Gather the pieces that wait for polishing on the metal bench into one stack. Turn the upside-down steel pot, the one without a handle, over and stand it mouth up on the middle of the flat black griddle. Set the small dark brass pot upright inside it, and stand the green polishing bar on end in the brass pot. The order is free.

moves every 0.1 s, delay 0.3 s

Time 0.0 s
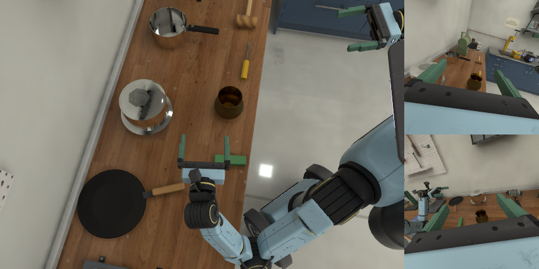C568 R599683396401514493493502600110e687738424 L502712330505507600600501495110e539767252

hold
R500498500 L500498500
R500493500e500493500 L500493500e500493500
R500487500e500486499 L500486500e501486500
R500481500e500481500 L500480500e500480500
R500476500e498476501 L500476500e498477500
R500474500e498474502 L500474500e497476500
R500476500e499476501 L500476500e498477500
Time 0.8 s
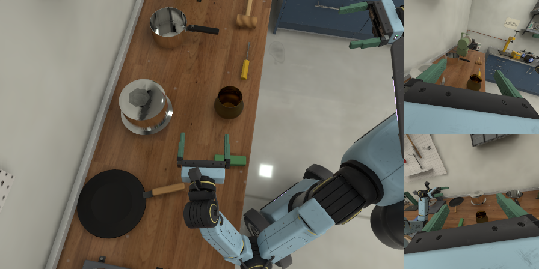C568 R599679396401514493493502600110e687735424 L502707330505507600600501495110e539764252

R500478500e500478500 L500478500e500479500
R500479500e500479500 L500480500e501480500
R500480500e500480500 L500480500e501480500
R500479500e500479500 L500479500e500479500
R500479500e500479500 L500478500e500479500
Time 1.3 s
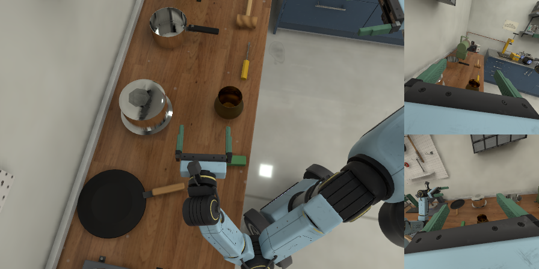C568 R599666396401514493493502600110e686722425 L502694330505507600600501495110e538751252

R500479500e500479500 L500479500e500479500
R500480500e501480500 L500481500e501480500
R500480500e501480500 L500481500e501480500
R500484500e502483498 L500483500e503482500
R500490500e503489497 L500489500e505487501
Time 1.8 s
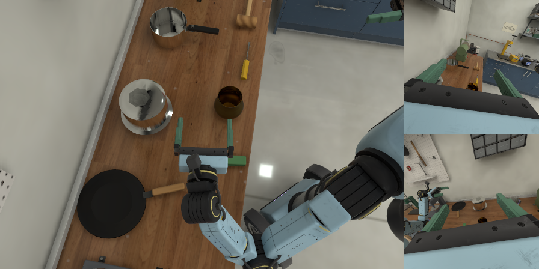C568 R599653396401514493493502600110e686708425 L502681330505507600600501495110e538738252

hold
R500499500
hold
L500499500
hold
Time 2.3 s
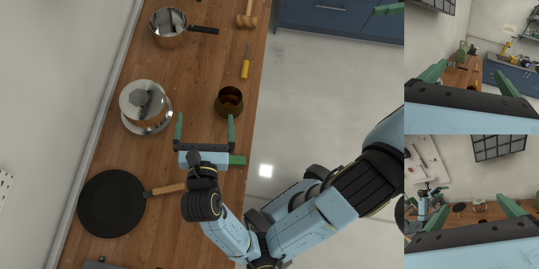C568 R599649396401514493493502600110e687703424 L502677330505507600600501495110e540732252

hold
L501498501501501498500
L501496503504502492500
L502492506508503485500e502502501
L503488508511505477500e503503500
L502485508514508469500e504504503
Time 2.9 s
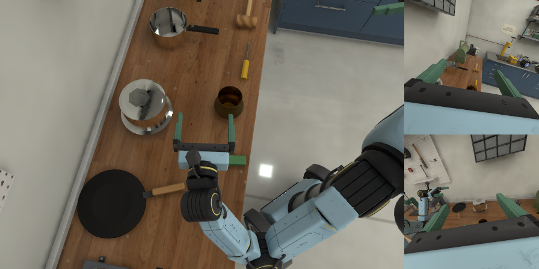C568 R599648396401514493493502600110e687703424 L503676330506506600600500494110e539732252

L497483508517510461500e505506505
L491482506519512453500e506507506
L483484504520515446500e507508507
L473489503521518440500e508508508
L462497502521520435500e508509508
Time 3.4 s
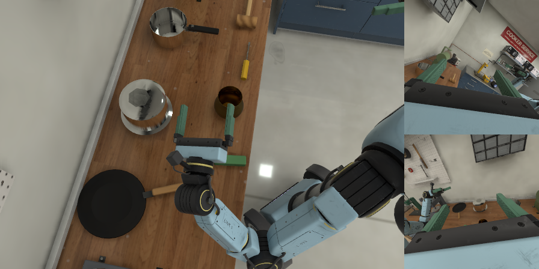C568 R599648396401514493493502600110e687703424 L502669335514475596582448474110e542735254

L452510503522521431500e509510509
L446527505523522428500e510510509
L443545509523523426500
L446564514523523426500
L454579519523520427500
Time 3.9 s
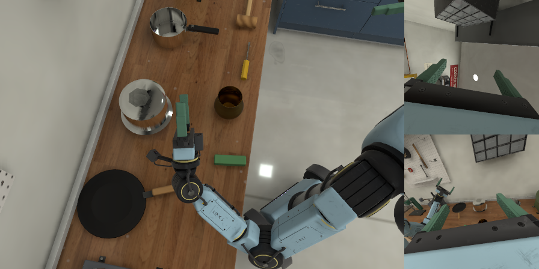C568 R599648396401514493493502600110e687703424 L486667336492437578487424437110e545738258

L466590524523518428500
L481596527521515432500
L495596527518511437500
L507592526515508442500
L516582523513506449500e507503505
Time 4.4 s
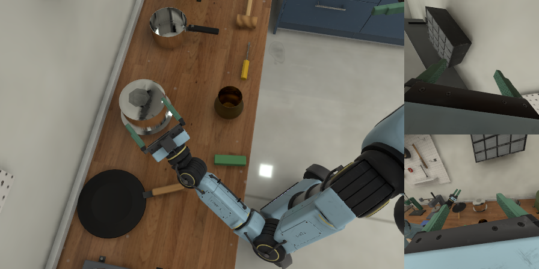C568 R599648396401514493493502600110e687703424 L460703345438458567421534449110e550743262

L521570520510504457500e505502503
L522555515507503465500
L519540511504502474500
L513525506502501484500
L507511503501500493500
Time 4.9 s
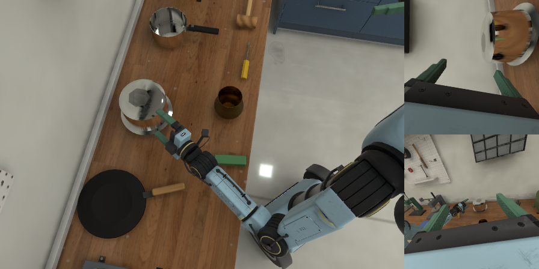C568 R599648396401514493493502600110e687703424 L464750358431511572490597476110e555746266

hold
L499499500500500500500
hold
hold
hold
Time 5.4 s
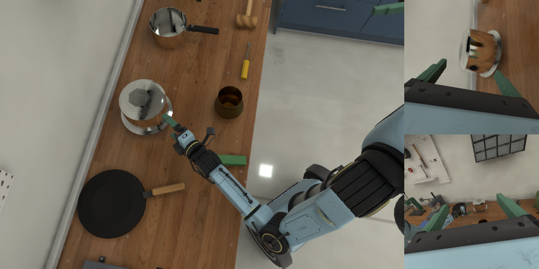C568 R599648396401514493493502600110e687703424 L470763361437526573517597480110e557747267

L494511506505500504500
L489522512510500508500
L486527513511500510500
L486524512510500509500
L487518512507500507500
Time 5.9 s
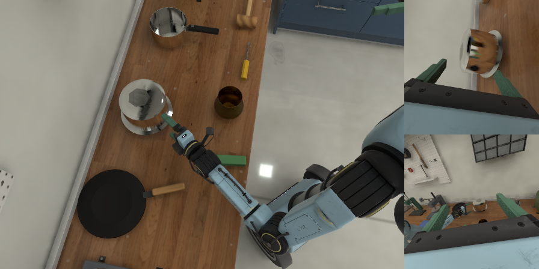C568 R599648396401514493493502600110e687703424 L469764362437522574515598483110e555746268

L488511514504500504500
L488506515502500502500
L488501514
L492493509
L497486504
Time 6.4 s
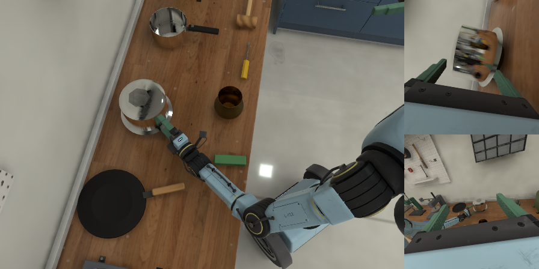C568 R599648396401514493493502600110e687703424 L461775369435501576501600499110e544743279

L499483501
L498482502
L495488505
L493496508
L492500510
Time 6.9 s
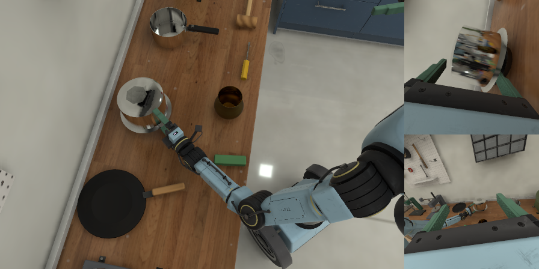C568 R599648396401514493493502600110e687703424 L458771373435501576500600499110e542741283

L492499511
L493499510
L493500509
L495504506
L498507503
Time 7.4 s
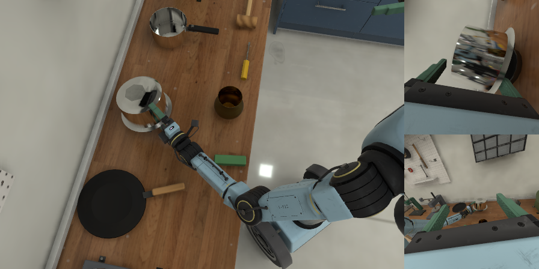C568 R599648396401514493493502600110e687703424 L454768377435500576500600500110e539739287

L500511500
L501511500
L501507500
hold
hold
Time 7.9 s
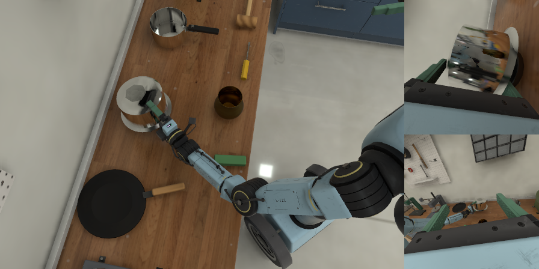C568 R599648396401514493493502600110e687703424 L452771380435500576500600500110e536737292

hold
L500501499
L500503499500500500485
L500502500
hold
hold
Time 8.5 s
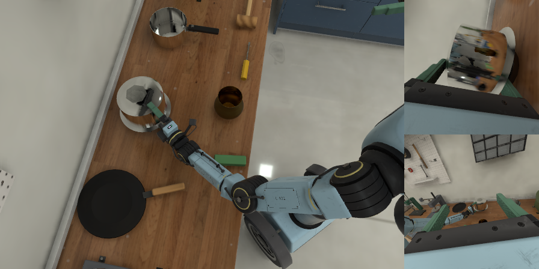C568 R599648396401514493493502600110e687703424 L453773380435500576500600500110e536737294

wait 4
L500500500
L500496500
L501492498
L504487494
L507483491
L509482488
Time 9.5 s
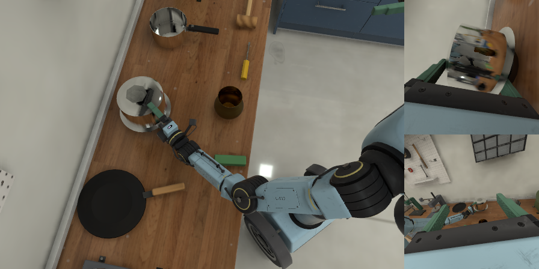C568 R599648396401514493493502600110e687703424 L453773380435501576501600499109e537737294

L509483488
L505489492
hold
hold
hold
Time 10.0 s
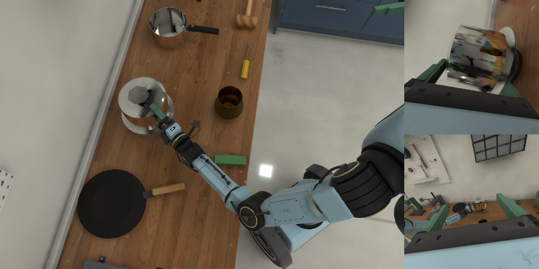C568 R599648396401514493493502600110e687703424 L457766375435502576501600499109e541741282

hold
hold
L501498500
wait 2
L501498500502500501500
hold
L500499500501500501500
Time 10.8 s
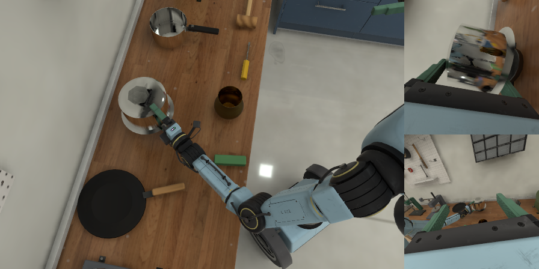C568 R599648396401514493493502600110e687703424 L457765374435501576501600499109e541741281

L500493500
L501481500
L502470501
L501461501
L501457500
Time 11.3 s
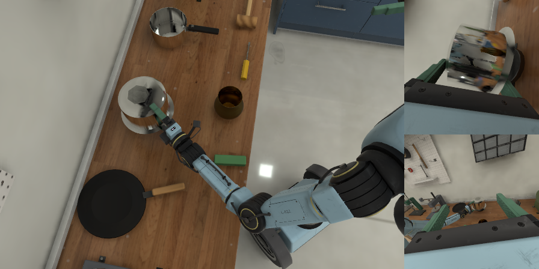C568 R599648396401514493493502600110e687703424 L457762375435501576501600499109e542741280

L501455498
L505457493499499501500e508504496
L511460483496498499500e513506492
L516465473493498496500e514506486
L520469466489498495500e510503480
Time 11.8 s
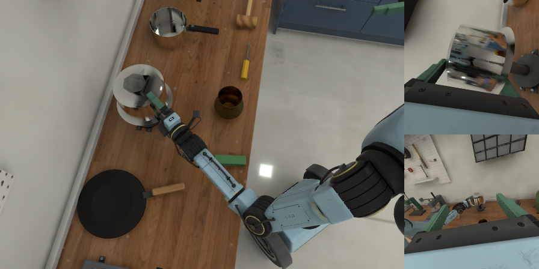C568 R599648396401514493493502600110e687703424 L458740374435503576501600497109e546743278

L521473462485498493500
L519477460482499491500
L515481461479501490500
L513486461475502488500
L511489461473504488500
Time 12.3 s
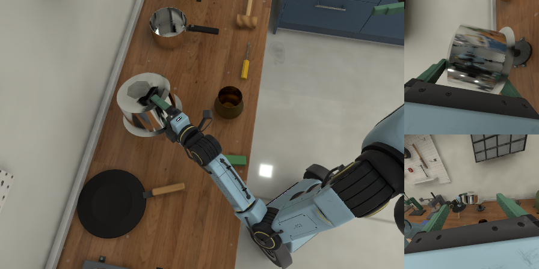C568 R599648396401514493493502600110e687703424 L468725355435532569516594471109e547743267

L508492464473507489500
L505496468474511491500
L502499471474515493500
L500502475475518494500
L498504477477521495500
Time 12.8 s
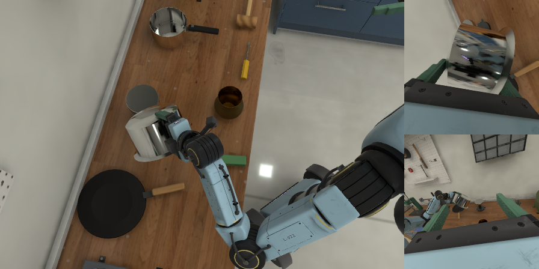C568 R599648396401514493493502600110e687703424 L474721334452575546528563427109e528723255

L496504479479524497500
L496503481481525499500
L495504483484526501500
L494504485487529502500
L494505486489530503500
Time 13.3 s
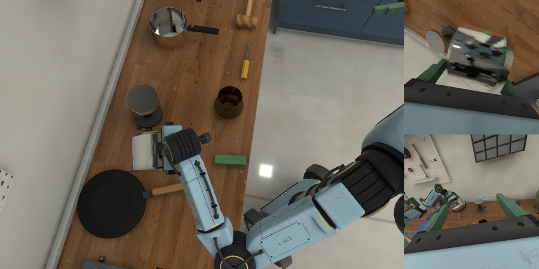C568 R599648396401514493493502600110e687703424 L473723323472593526500527404109e519708250

L493505487489530504500
L492506487490530506500
L491505488492531507500
L490506489493531508500
L489506489493531510500
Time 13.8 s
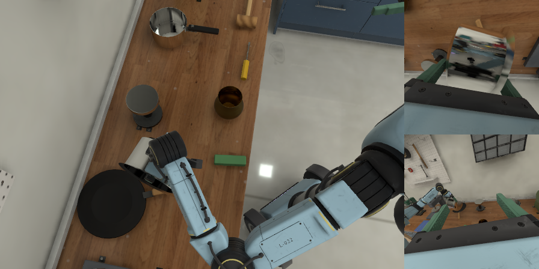C568 R599648396401514493493502600110e687703424 L469726314479597515442500418109e517697245

L489507489494530512500
L488508489495528514500
L486509489495526516500
L483509489495525519500
L481510489496523522500
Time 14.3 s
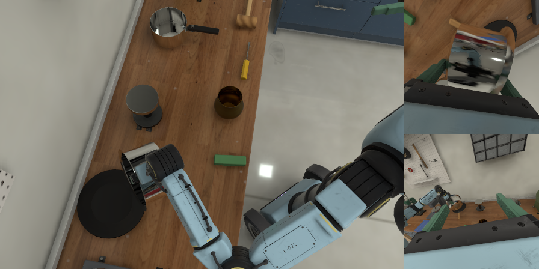C568 R599648396401514493493502600110e687703424 L463730309471594517411480459109e520699242

L480512488497520525500
L477514487498517527500
L473516485498514528500
L468520484499510529500
L465524483499506530500
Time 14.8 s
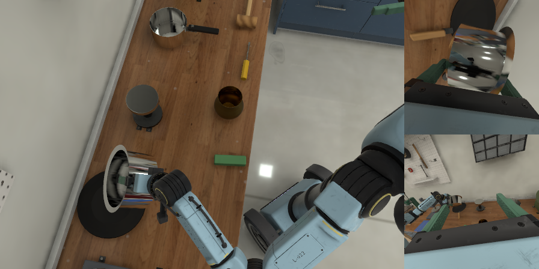C568 R599648396401514493493502600110e687703424 L451738303442576530421438504109e534712233

L467528484500503528500
L471529487501501525500
L478531492501501520500
L486532498502501514500
L492532501503500510500
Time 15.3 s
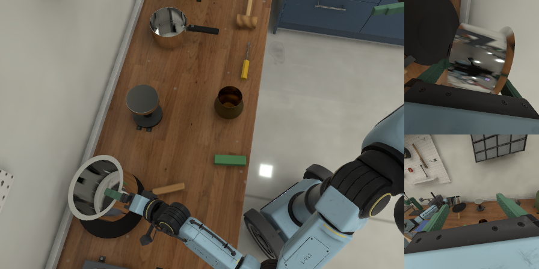C568 R599648396401514493493502600110e687703424 L434750295417541537460409512109e544723234

L495533503504500508500
L497525504503500505500
L498511503
L500501502501500501500
hold
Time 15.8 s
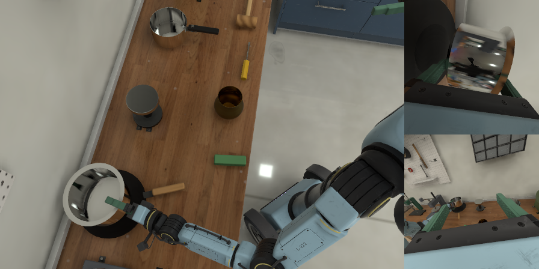C568 R599648396401514493493502600110e687703424 L428769293410520539482402508109e545735249

hold
L500507501
L501515502
L502519503
L502517503
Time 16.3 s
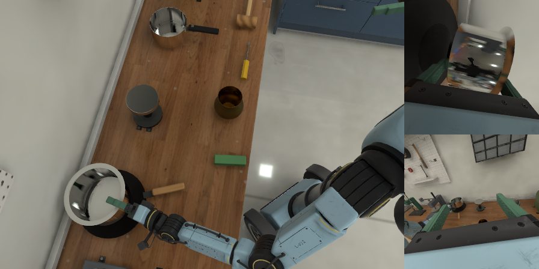C568 R599648396401514493493502600110e687703424 L428770294410519539482402508109e545735250

L501511502
hold
hold
hold
L501499500500500500510
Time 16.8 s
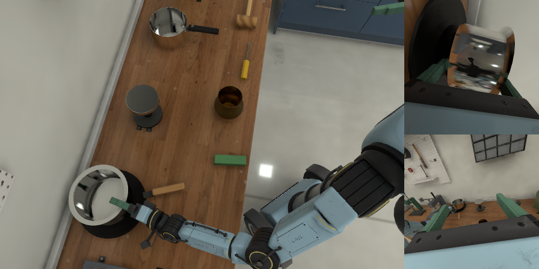C568 R599648396401514493493502600110e687703424 L428778295410519539483402508109e543737255

hold
L499502500499500497500
L497505501496500492500
L495505502495500488500
L495505502495501487500
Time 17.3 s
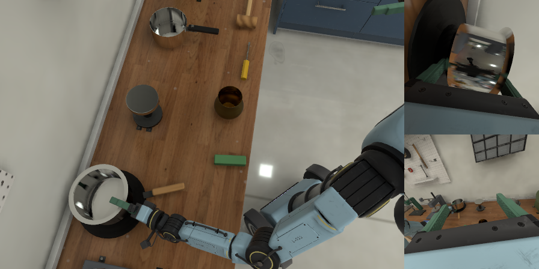C568 R599648396401514493493502600110e687703424 L428778295410519539482402508110e544737255

L500505499495501489500
L509503495496500492500
L517503493497500494500
L519502492498500495500
L522496490499500496500
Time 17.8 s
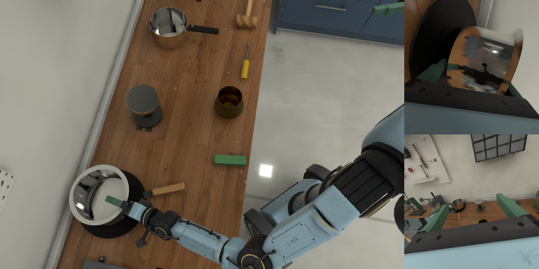C568 R599648396401514493493502600110e687703424 L427780295416540537463408516110e537730250

L527486487e527501475
L528474487e530498473
L524464488e524491472
L521460496498501501500e517488475
L521463507496504503500e514490481
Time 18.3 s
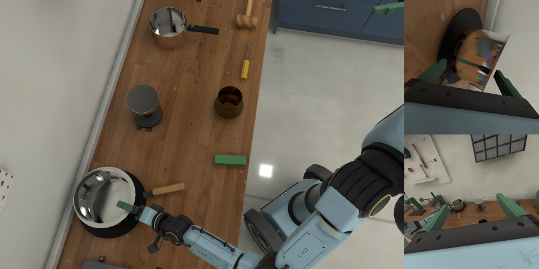C568 R599648396401514493493502600110e687703424 L440777290419547536457412519110e546729239

L525470521493509507500
L531481534489514510500
L536489543486518511500
L538491547485519512500
L538492547485519512500
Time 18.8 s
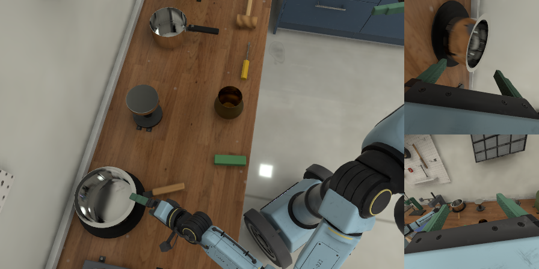C568 R599648396401514493493502600110e687703424 L453759294420545540466411530110e556724227

L538494547486519512500
L538495546486519512500e494502504
L538495546486518512500
L538496545486518511500
L538497545486518511500
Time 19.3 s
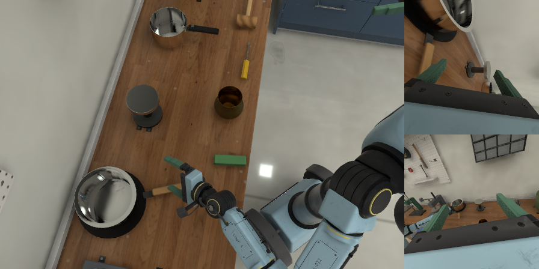C568 R599648396401514493493502600110e687703424 L474755318427540555501420560110e558724227

L538499544486518511500
L538499544486518511500
L537500543486518511500e474501523
L537501543486518511500e476504527
L537502542487518511500e478506531
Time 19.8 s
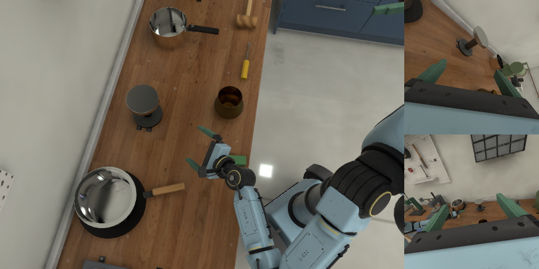C568 R599648396401514493493502600110e687703424 L497753345440542567543446572110e545725235

L537502541487518510500e481508535
L537502541487517510500e485511539
L537503541487517510500e489512542
L536504541486517510500e492512545
L536504541486518511500e494511547
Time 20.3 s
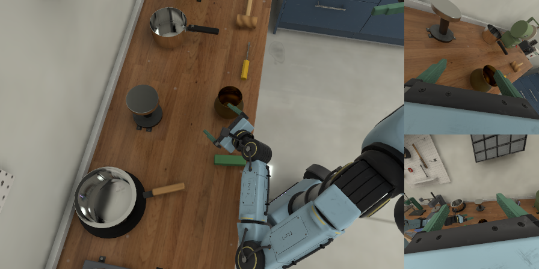C568 R599648396401514493493502600110e687703424 L515754365452549573571473565110e537728248

L529502531490514508500
L514501514
L503500502499502500500
hold
hold
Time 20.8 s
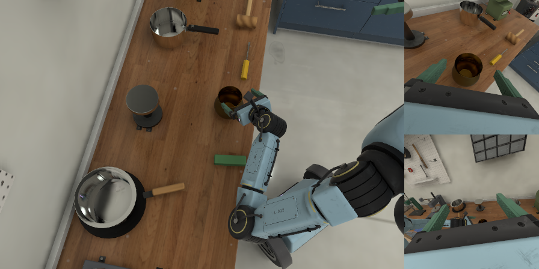C568 R599648397401514493493502600110e687703424 L533756384463557573589500545110e533734272

L496510507
L493520513
L492524516
L492523515
L492522514
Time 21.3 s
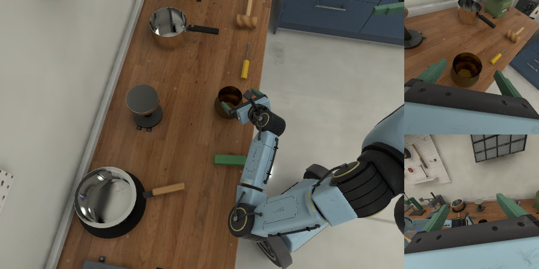C568 R599648396401514493493502600110e687703424 L531761386464558573590500545110e534735274

L493519513
L494515513
L495512511
L497507506
hold
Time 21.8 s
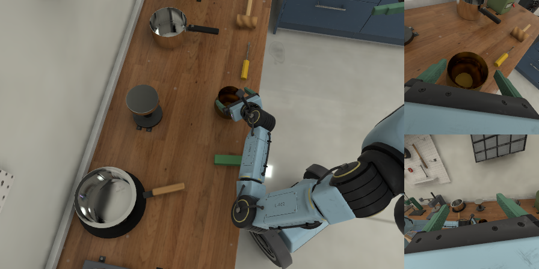C568 R599648396401514493493502600110e687703424 L527771394464558573589500545110e536737279

hold
L498500500500500500491
L497501500500500500460
L498500500500500500460
L499500499500500500460
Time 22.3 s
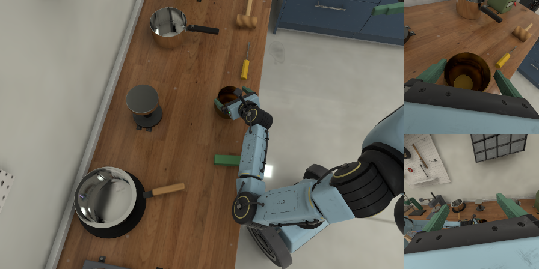C568 R599648396401514493493502600110e687703424 L526773396464558573590500545109e537738282

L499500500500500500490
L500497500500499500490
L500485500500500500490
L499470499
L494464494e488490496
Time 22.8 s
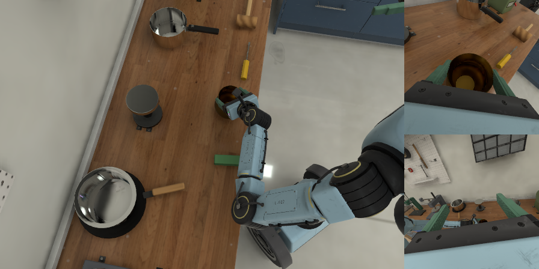C568 R599648396401514493493502600110e687703424 L525773396463558573589500545089e536737282

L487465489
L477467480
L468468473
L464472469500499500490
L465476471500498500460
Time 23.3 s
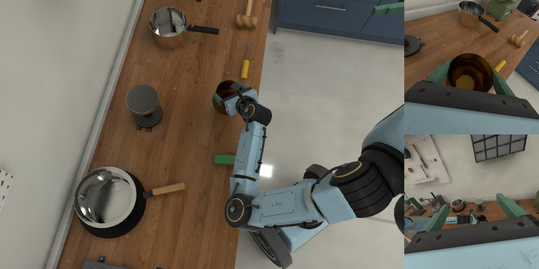C568 R599648396401514493493502600110e687703424 L522758392464558573590500544085e531733280

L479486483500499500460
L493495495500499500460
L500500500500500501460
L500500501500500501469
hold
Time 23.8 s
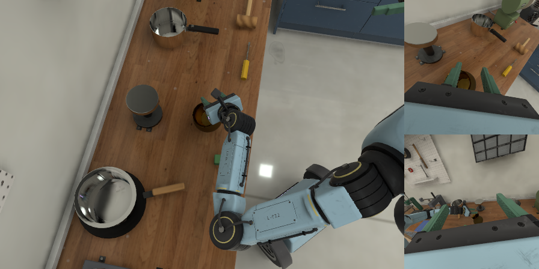C568 R599648396401514493493502600110e687703424 L507746380463558573589500546038e519718266

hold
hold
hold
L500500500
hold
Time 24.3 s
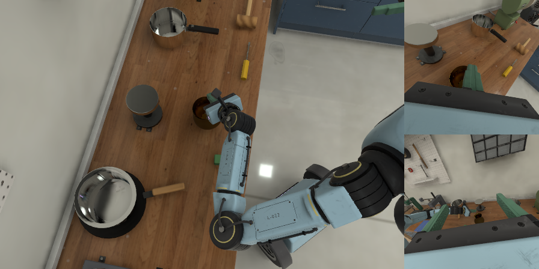C568 R599648396401514493493502600110e687703424 L506746380462557573589500546000e520718266

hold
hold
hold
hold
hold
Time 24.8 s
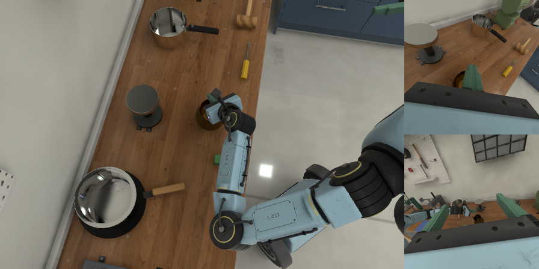C568 R599648396401514493493502600110e687703424 L507746380462557573589500546000e520718266

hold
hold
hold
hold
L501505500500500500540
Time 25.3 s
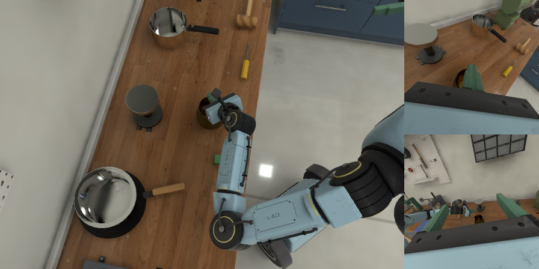C568 R599648396401514493493502600110e687703424 L507746380462557573589500546000e520718266

L501510500500500500540
L501512500500500500540
L501512499500501500540
L502513499500501500540
L501512499500500500540
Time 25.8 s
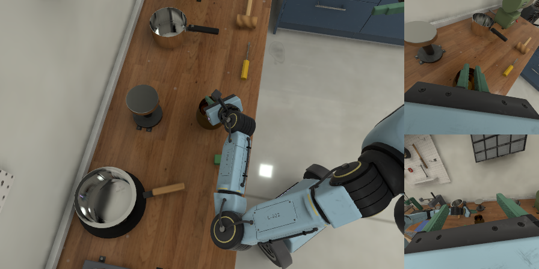C568 R599648396401514493493502600110e687703424 L507748380462557573589500546021e520719266

L501512500500500500540
L501512500500500500539
L502512500
L502512500
L501513500500501500500
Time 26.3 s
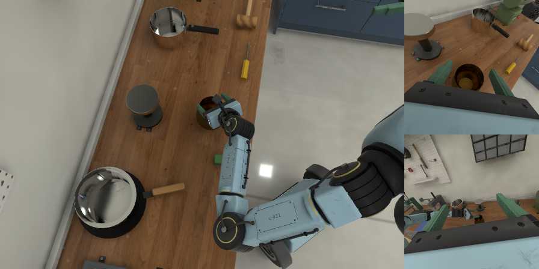C568 R599648396401514493493502600110e687703424 L507755380463557573589500545093e522721265

L500514501
L500515503
L499516504
L498517505
L497518505
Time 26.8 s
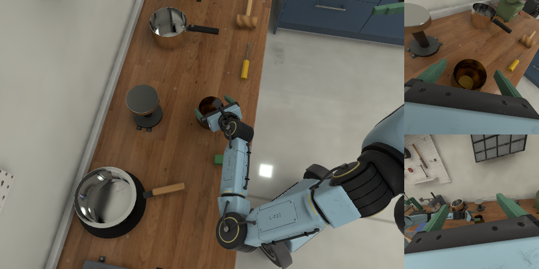C568 R599648396401514493493502600110e687703424 L508762380463557573589500545110e524723266

L497519506
L497518506
L498511504
hold
hold
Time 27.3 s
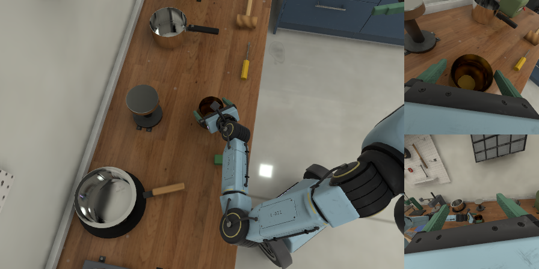C568 R599648396401514493493502600110e687703424 L507772383463557573589500545110e527728269

L501501502500500499491
L502503504500500499460e504505504
L502502503500500500460
L501502501500500500490
L500502500500500500490
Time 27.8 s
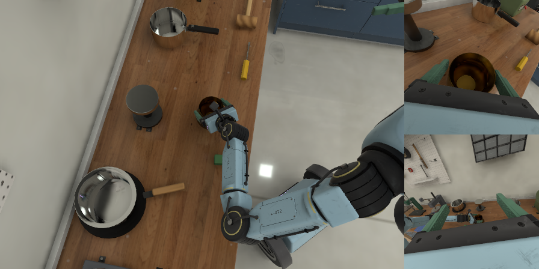C568 R599648396401514493493502600110e687703424 L506774384464557573589500545094e528729270

L500499500499500500490
L500487500
L499473499500500500500
L495465496
L490464491
L481465483
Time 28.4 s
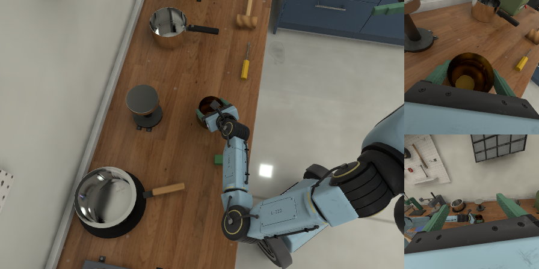C568 R599648396401514493493502600110e687703424 L507771385463558573589500545091e526728271

L473466477
L468469473500498500500e486467475
L467471471500495501500
L466475469500493501500
L464477469500491500500
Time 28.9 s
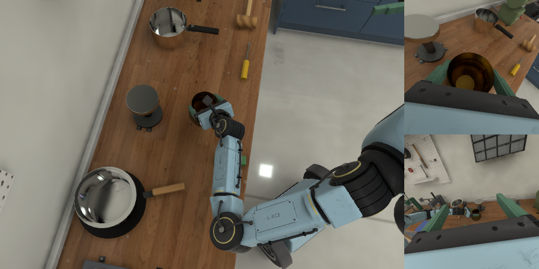C568 R599648396401514493493502600110e687703424 L499754378464558573589500545091e519715263

L462482467500488500500
L461484466500486500500
L460488465500484500500
L459491464500481500500
L458494462500478500500
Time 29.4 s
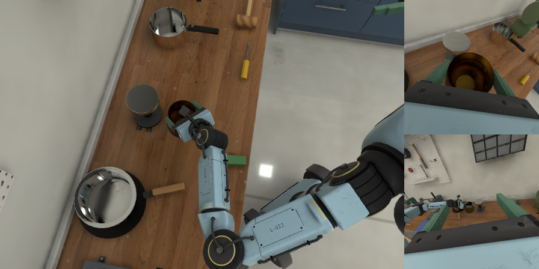C568 R599648396401514493493502600110e687703424 L480740361453557567582500558091e514698251

L458495461500477500500
L458497460500476500500
L458497460499476500500
L459497460499476500500
L459497460500476500500
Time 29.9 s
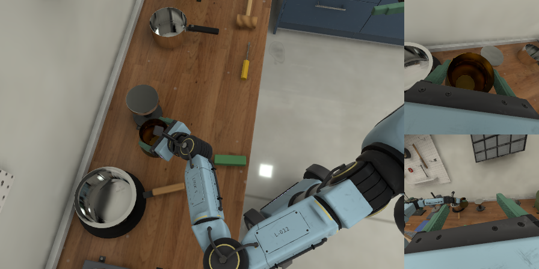C568 R599648396401514493493502600110e687703424 L455735339430557543552499585091e514687246

L459497460500476500500
L460497460500476500500
L462498461500476500500
L464499463499478500500
L470502470499482500500
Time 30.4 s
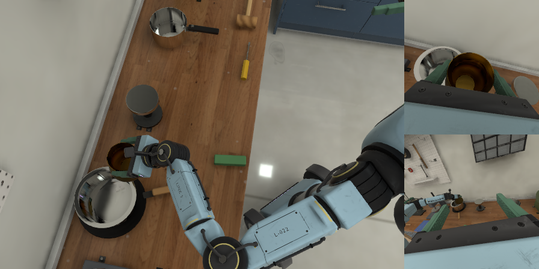C568 R599648396401514493493502600110e687703424 L434734319419558511514500599091e513690248

L477506477500486500500
L486512485500490501500
L493514492499495501500
L498510498499498500500
hold
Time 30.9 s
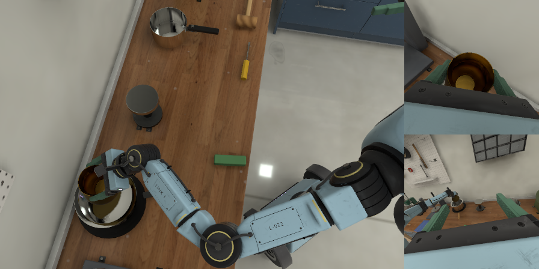C568 R599648396401514493493502600110e687703424 L416735301421558481476500597091e512699258

hold
L499513499
L498528498
L499536499
L499536500
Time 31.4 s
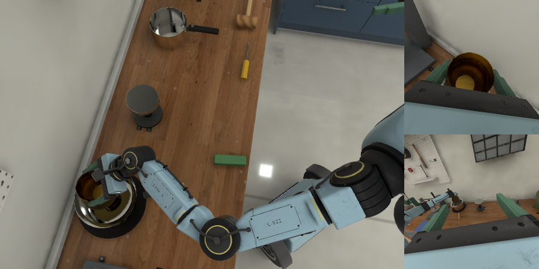C568 R599648396401514493493502600110e687703424 L414739299422557476471500596091e512703262

L501537500
L501535500
L501530501
L501524501
L501518500
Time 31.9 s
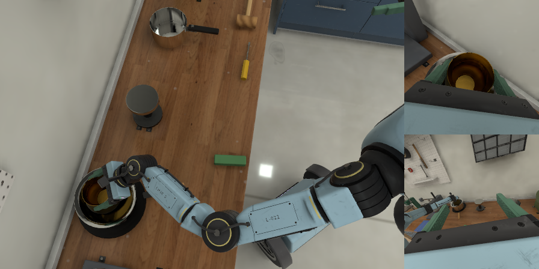C568 R599648396401514493493502600110e687703424 L414757298422557476471500596091e514709267

L501514500
L501507500
hold
hold
hold
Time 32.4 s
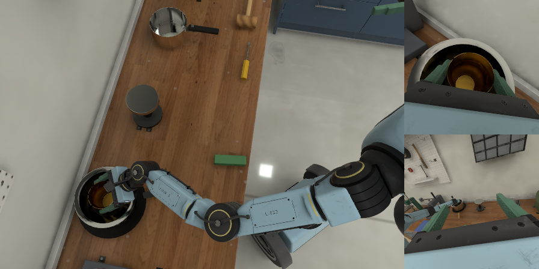C568 R599648396401514493493502600110e687703424 L414770298421557476471500596091e516715273

L500502500500500500519
hold
hold
hold
L503490501
L509473503
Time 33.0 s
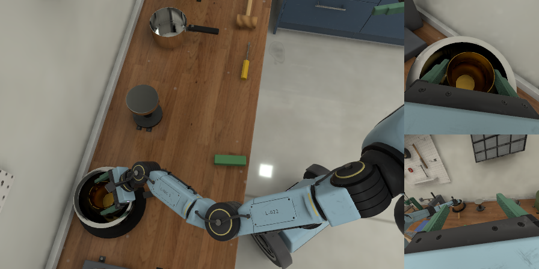C568 R599648396401514493493502600110e687703424 L414770298421557476471500596106e516715273

L515461503e499487472
L519458505
L521457506
L523456507
L520466506
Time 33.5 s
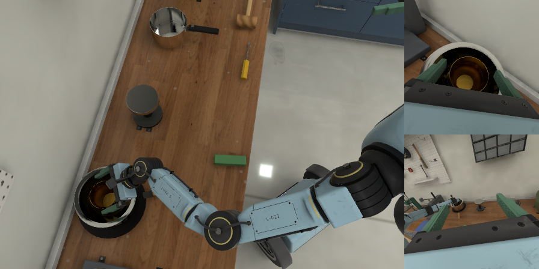C568 R599648396401514493493502600110e687703424 L419758300421557476471500596110e516710262

L510484502
L502497500
hold
hold
hold
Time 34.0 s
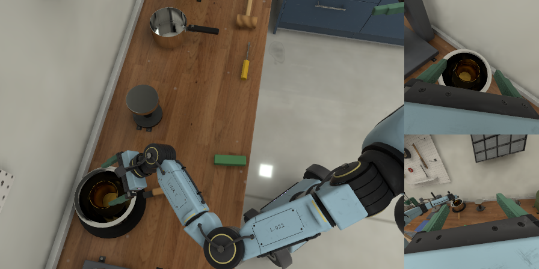C568 R599648396401514493493502600110e687703424 L428742302421557476471500596110e515703255

hold
L503504503500501499500
L510513509498503499500
L522525517495505498500e507518504
L535537524493508498500e511527507
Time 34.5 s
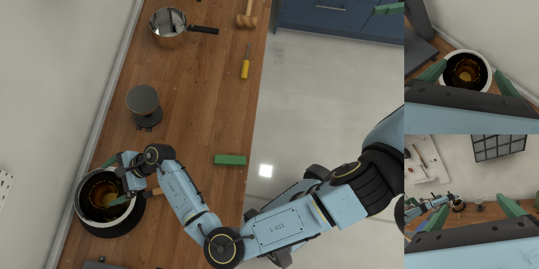C568 R599648396401514493493502600110e687703424 L428743302421557476471500596110e515703256

L548545530492510498500e516533507
L561550535492512497500e521538508
L574550538493513497500e528542508
L585546538495513498500e535544507
L594539536498512498500e542544506
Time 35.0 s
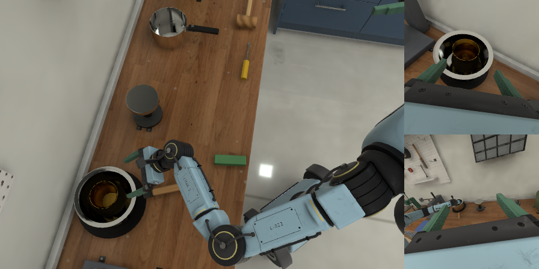C568 R599648396401514493493502600110e687703424 L442758312421558480483510598110e519713258

L598529531500511498500e549542504
L597517526502509498500e554537503
L592504520505505498500e555531502
L584495514507502498500e555526502
L573488508507499498500e554520501
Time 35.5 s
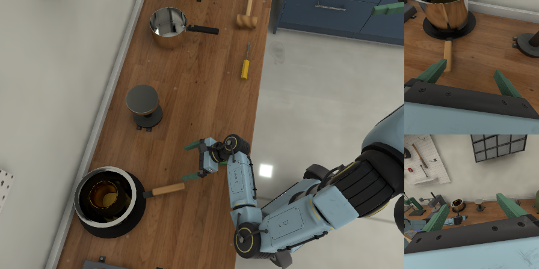C568 R599648396401514493493502600110e687703424 L495782333421561496509517598110e546740261

L560484502506497497500e549513501
L548483499506496497500e542509501
L534485497505496498500e534506500
L523488497503496499500e525503501
L513493498502498499500e514501501
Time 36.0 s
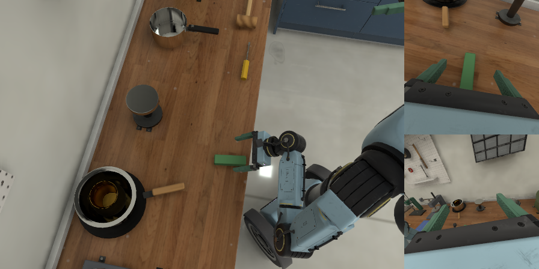C568 R599648396401514493493502600110e687703424 L533777338423564504510506599110e569749262

Le505500500
L500500500
hold
L500500500
hold
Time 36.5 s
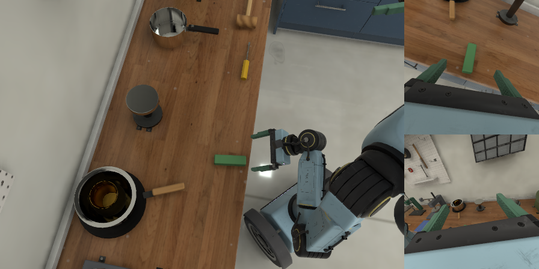C568 R599648396401514493493502600110e687703424 L544772337425566504506500600110e580751261

hold
hold
L499501500
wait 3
L494512500500500500482
L488525500500500500464
L486530499
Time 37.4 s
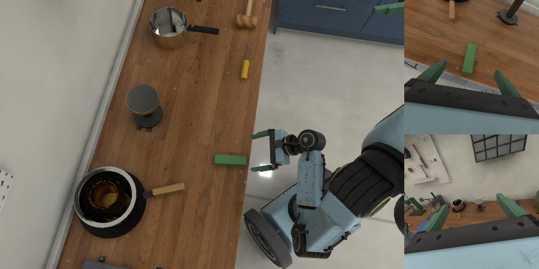C568 R599648396401514493493502600110e687703424 L544772337425566504506500600110e580751261

L486529499500500500471
L488526499
L491523500500501500496
L494520501
L495516500
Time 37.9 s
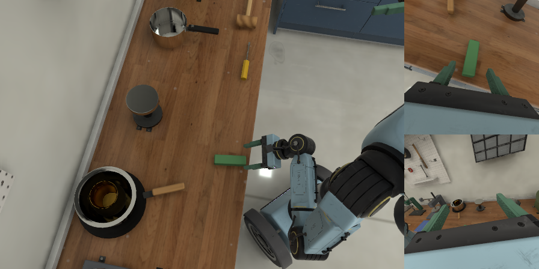C568 R599648396401514493493502600110e687703424 L538784336425565504505500600064e577750260

L498509500
L499503500
hold
L500500500
L500500500500500500460
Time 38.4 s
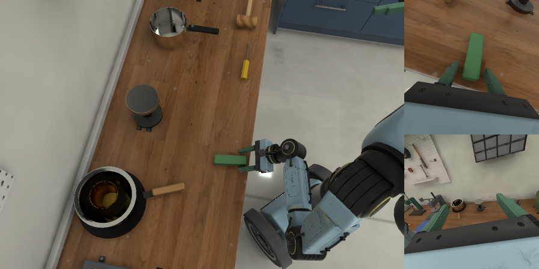C568 R599648396401514493493502600110e687703424 L535794336424565504506500600060e576750260

L500500500500500500460
L500500500500500500460
L500500500500500500460
L500500500500500500490
L500500500500500500490
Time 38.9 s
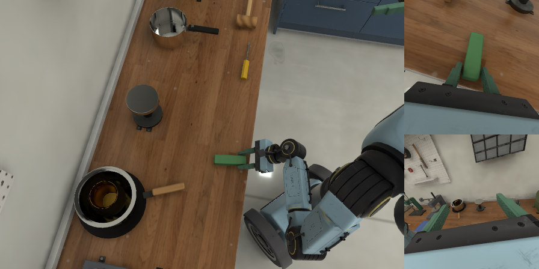C568 R599648396401514493493502600110e687703424 L535794336424565505506500600036e576750260

L501497500500500500490
L502483500500499500500
L503467499501499500500
L501458498504497500500
L496457495506493500500
L487460493510489499500
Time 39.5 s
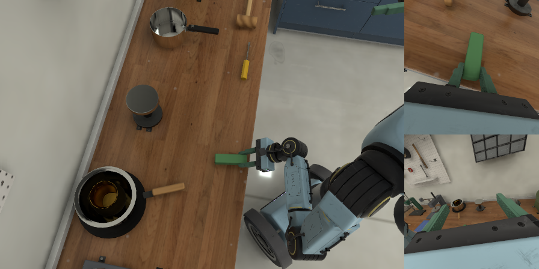C568 R599648396401514493493502600110e687703424 L535789336425566504506500600036e576750260

L479463491514486499500
L471466489518482499500
L464468487521479499500
L460470486522477498500
L459471486523476498500
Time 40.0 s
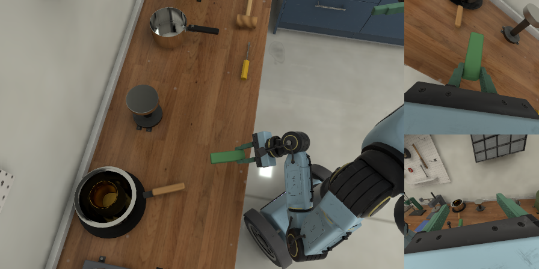C568 R599648396401514493493502600110e687703424 L529767333426567503487481597036e576750260

L459471486524476498500
L460472486523476498500
L460473486523476498500
L459475486523476498500e488502534
L459478486522477498500e485500535
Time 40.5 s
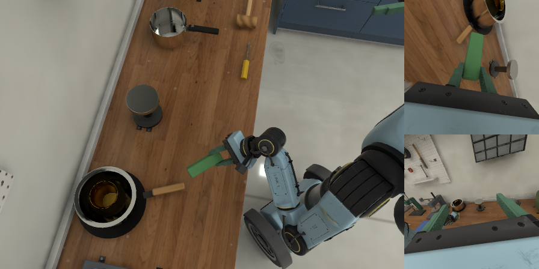C568 R599648396401514493493502600110e687703424 L507751326429570501448446566036e574751266

L459481487522478498500
L459484487522478498500
L459486486521478498500
L459488486521478498500
L458490487520478498500
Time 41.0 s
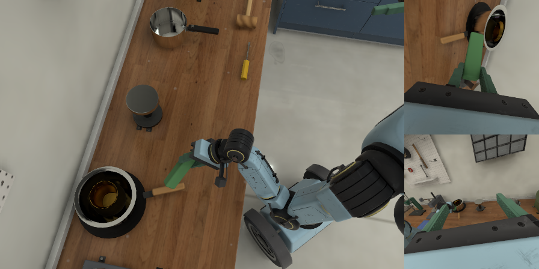C568 R599648396401514493493502600110e687703424 L483739318433574502426433504036e564751288

L458493487520479498500
L458496487520479498500
L458499487520479498500
L457501487519480499500
L458502487519480499500e476480516
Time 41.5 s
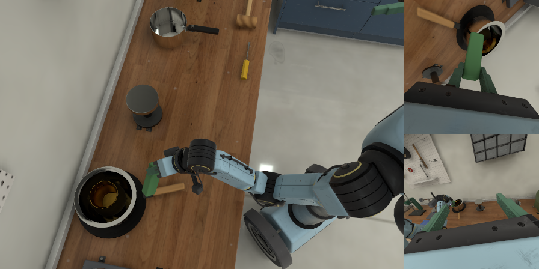C568 R599648396401514493493502600110e687703424 L462735311436576505430444455036e553745299

L458502487519480498500
L457502487519480498500
L457502487519480498500
L457502487519480498500
L460501487517481499500
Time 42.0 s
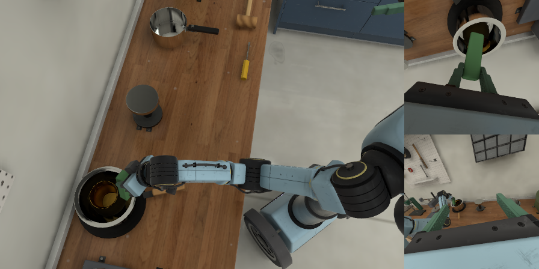C568 R599648396401514493493502600110e687703424 L439736304436577510454473416036e539734308

L475500491510488500500
L492498497503496500500
L500498499
hold
hold
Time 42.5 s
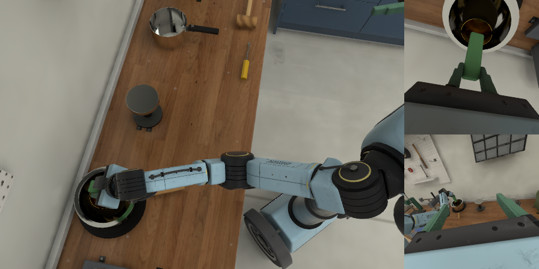C568 R599648396401514493493502600110e687703424 L421737299436576513481501402036e525721308

hold
L496512501
L493525502
L495534502
L498536501
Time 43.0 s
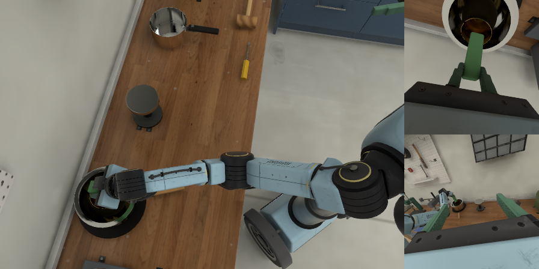C568 R599648396401514493493502600110e687703424 L420739299436576513481500402036e525721308

L501538501
L501536500
L501532499e504505498
L500526500e503503499
L501520501
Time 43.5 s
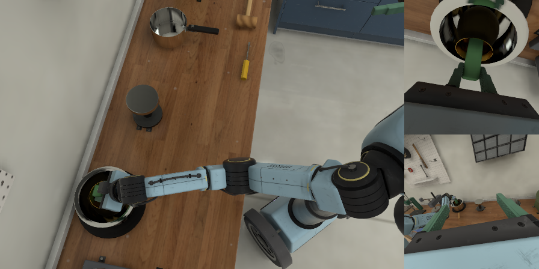C568 R599648396401514493493502600110e687703424 L419759299436575513481500402036e528726304

L501515499
L500507499
L500502500
hold
hold
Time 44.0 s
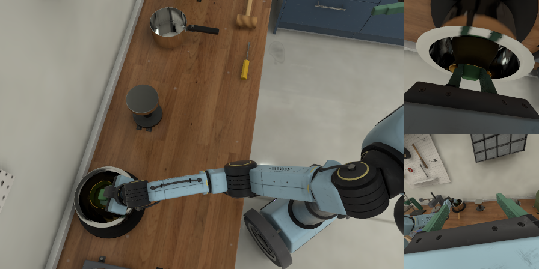C568 R599648396401514493493502600110e687703424 L419769299436575513481500402036e529727303

L500501500500500500510
L500501500500500500506
hold
hold
L500494500
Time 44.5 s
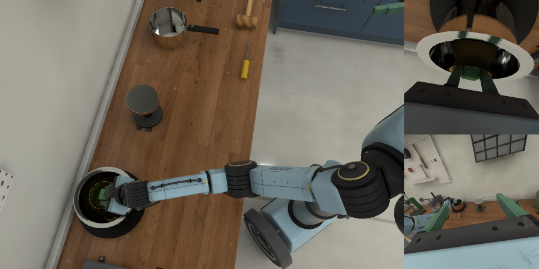C568 R599648396401514493493502600110e687703424 L419769299435575512481499402041e529728303

L501483500
L503471499
L508466499
L516464497500500500521
L527465495
L536466493500500500538
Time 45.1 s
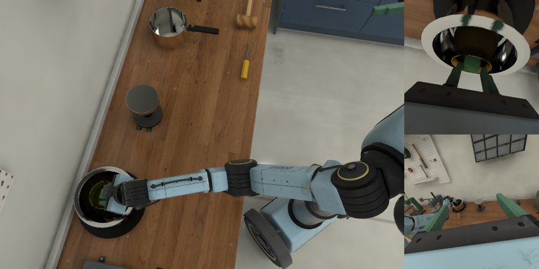C568 R599648396401514493493502600110e687703424 L420762299435575512481500402042e529727305

L539466492e517508513
L539467492500500499533
L539467492
L531475493
L515489497
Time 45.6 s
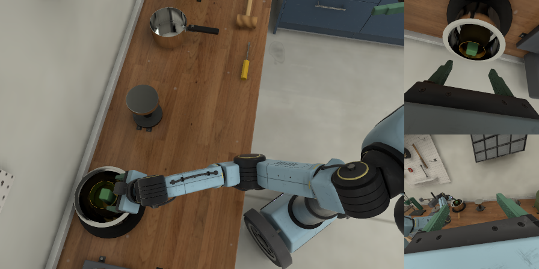C568 R599648396401514493493502600110e687703424 L435743296435575513481500402087e536731311

L503498499
L499501500
hold
hold
hold
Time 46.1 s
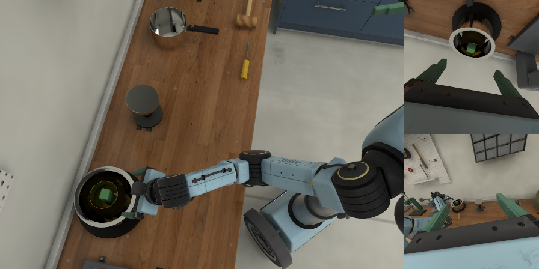C568 R599648396401514493493502600110e687703424 L447732294436575513481500402110e540733313

hold
hold
hold
hold
hold
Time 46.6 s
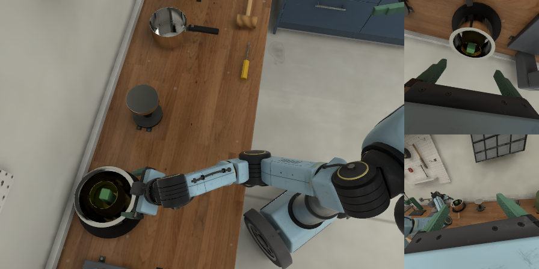C568 R599648396401514493493502600110e687703424 L447732294436576513481500402110e540733313

hold
hold
hold
hold
hold
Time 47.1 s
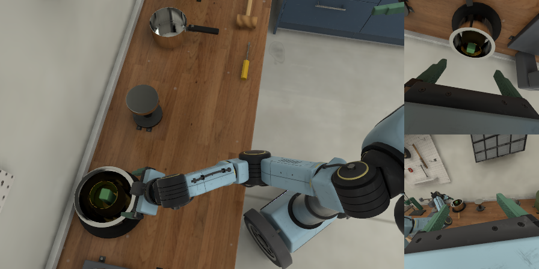C568 R599648396401514493493502600110e687703424 L447732294436576513481500402110e540733313

done
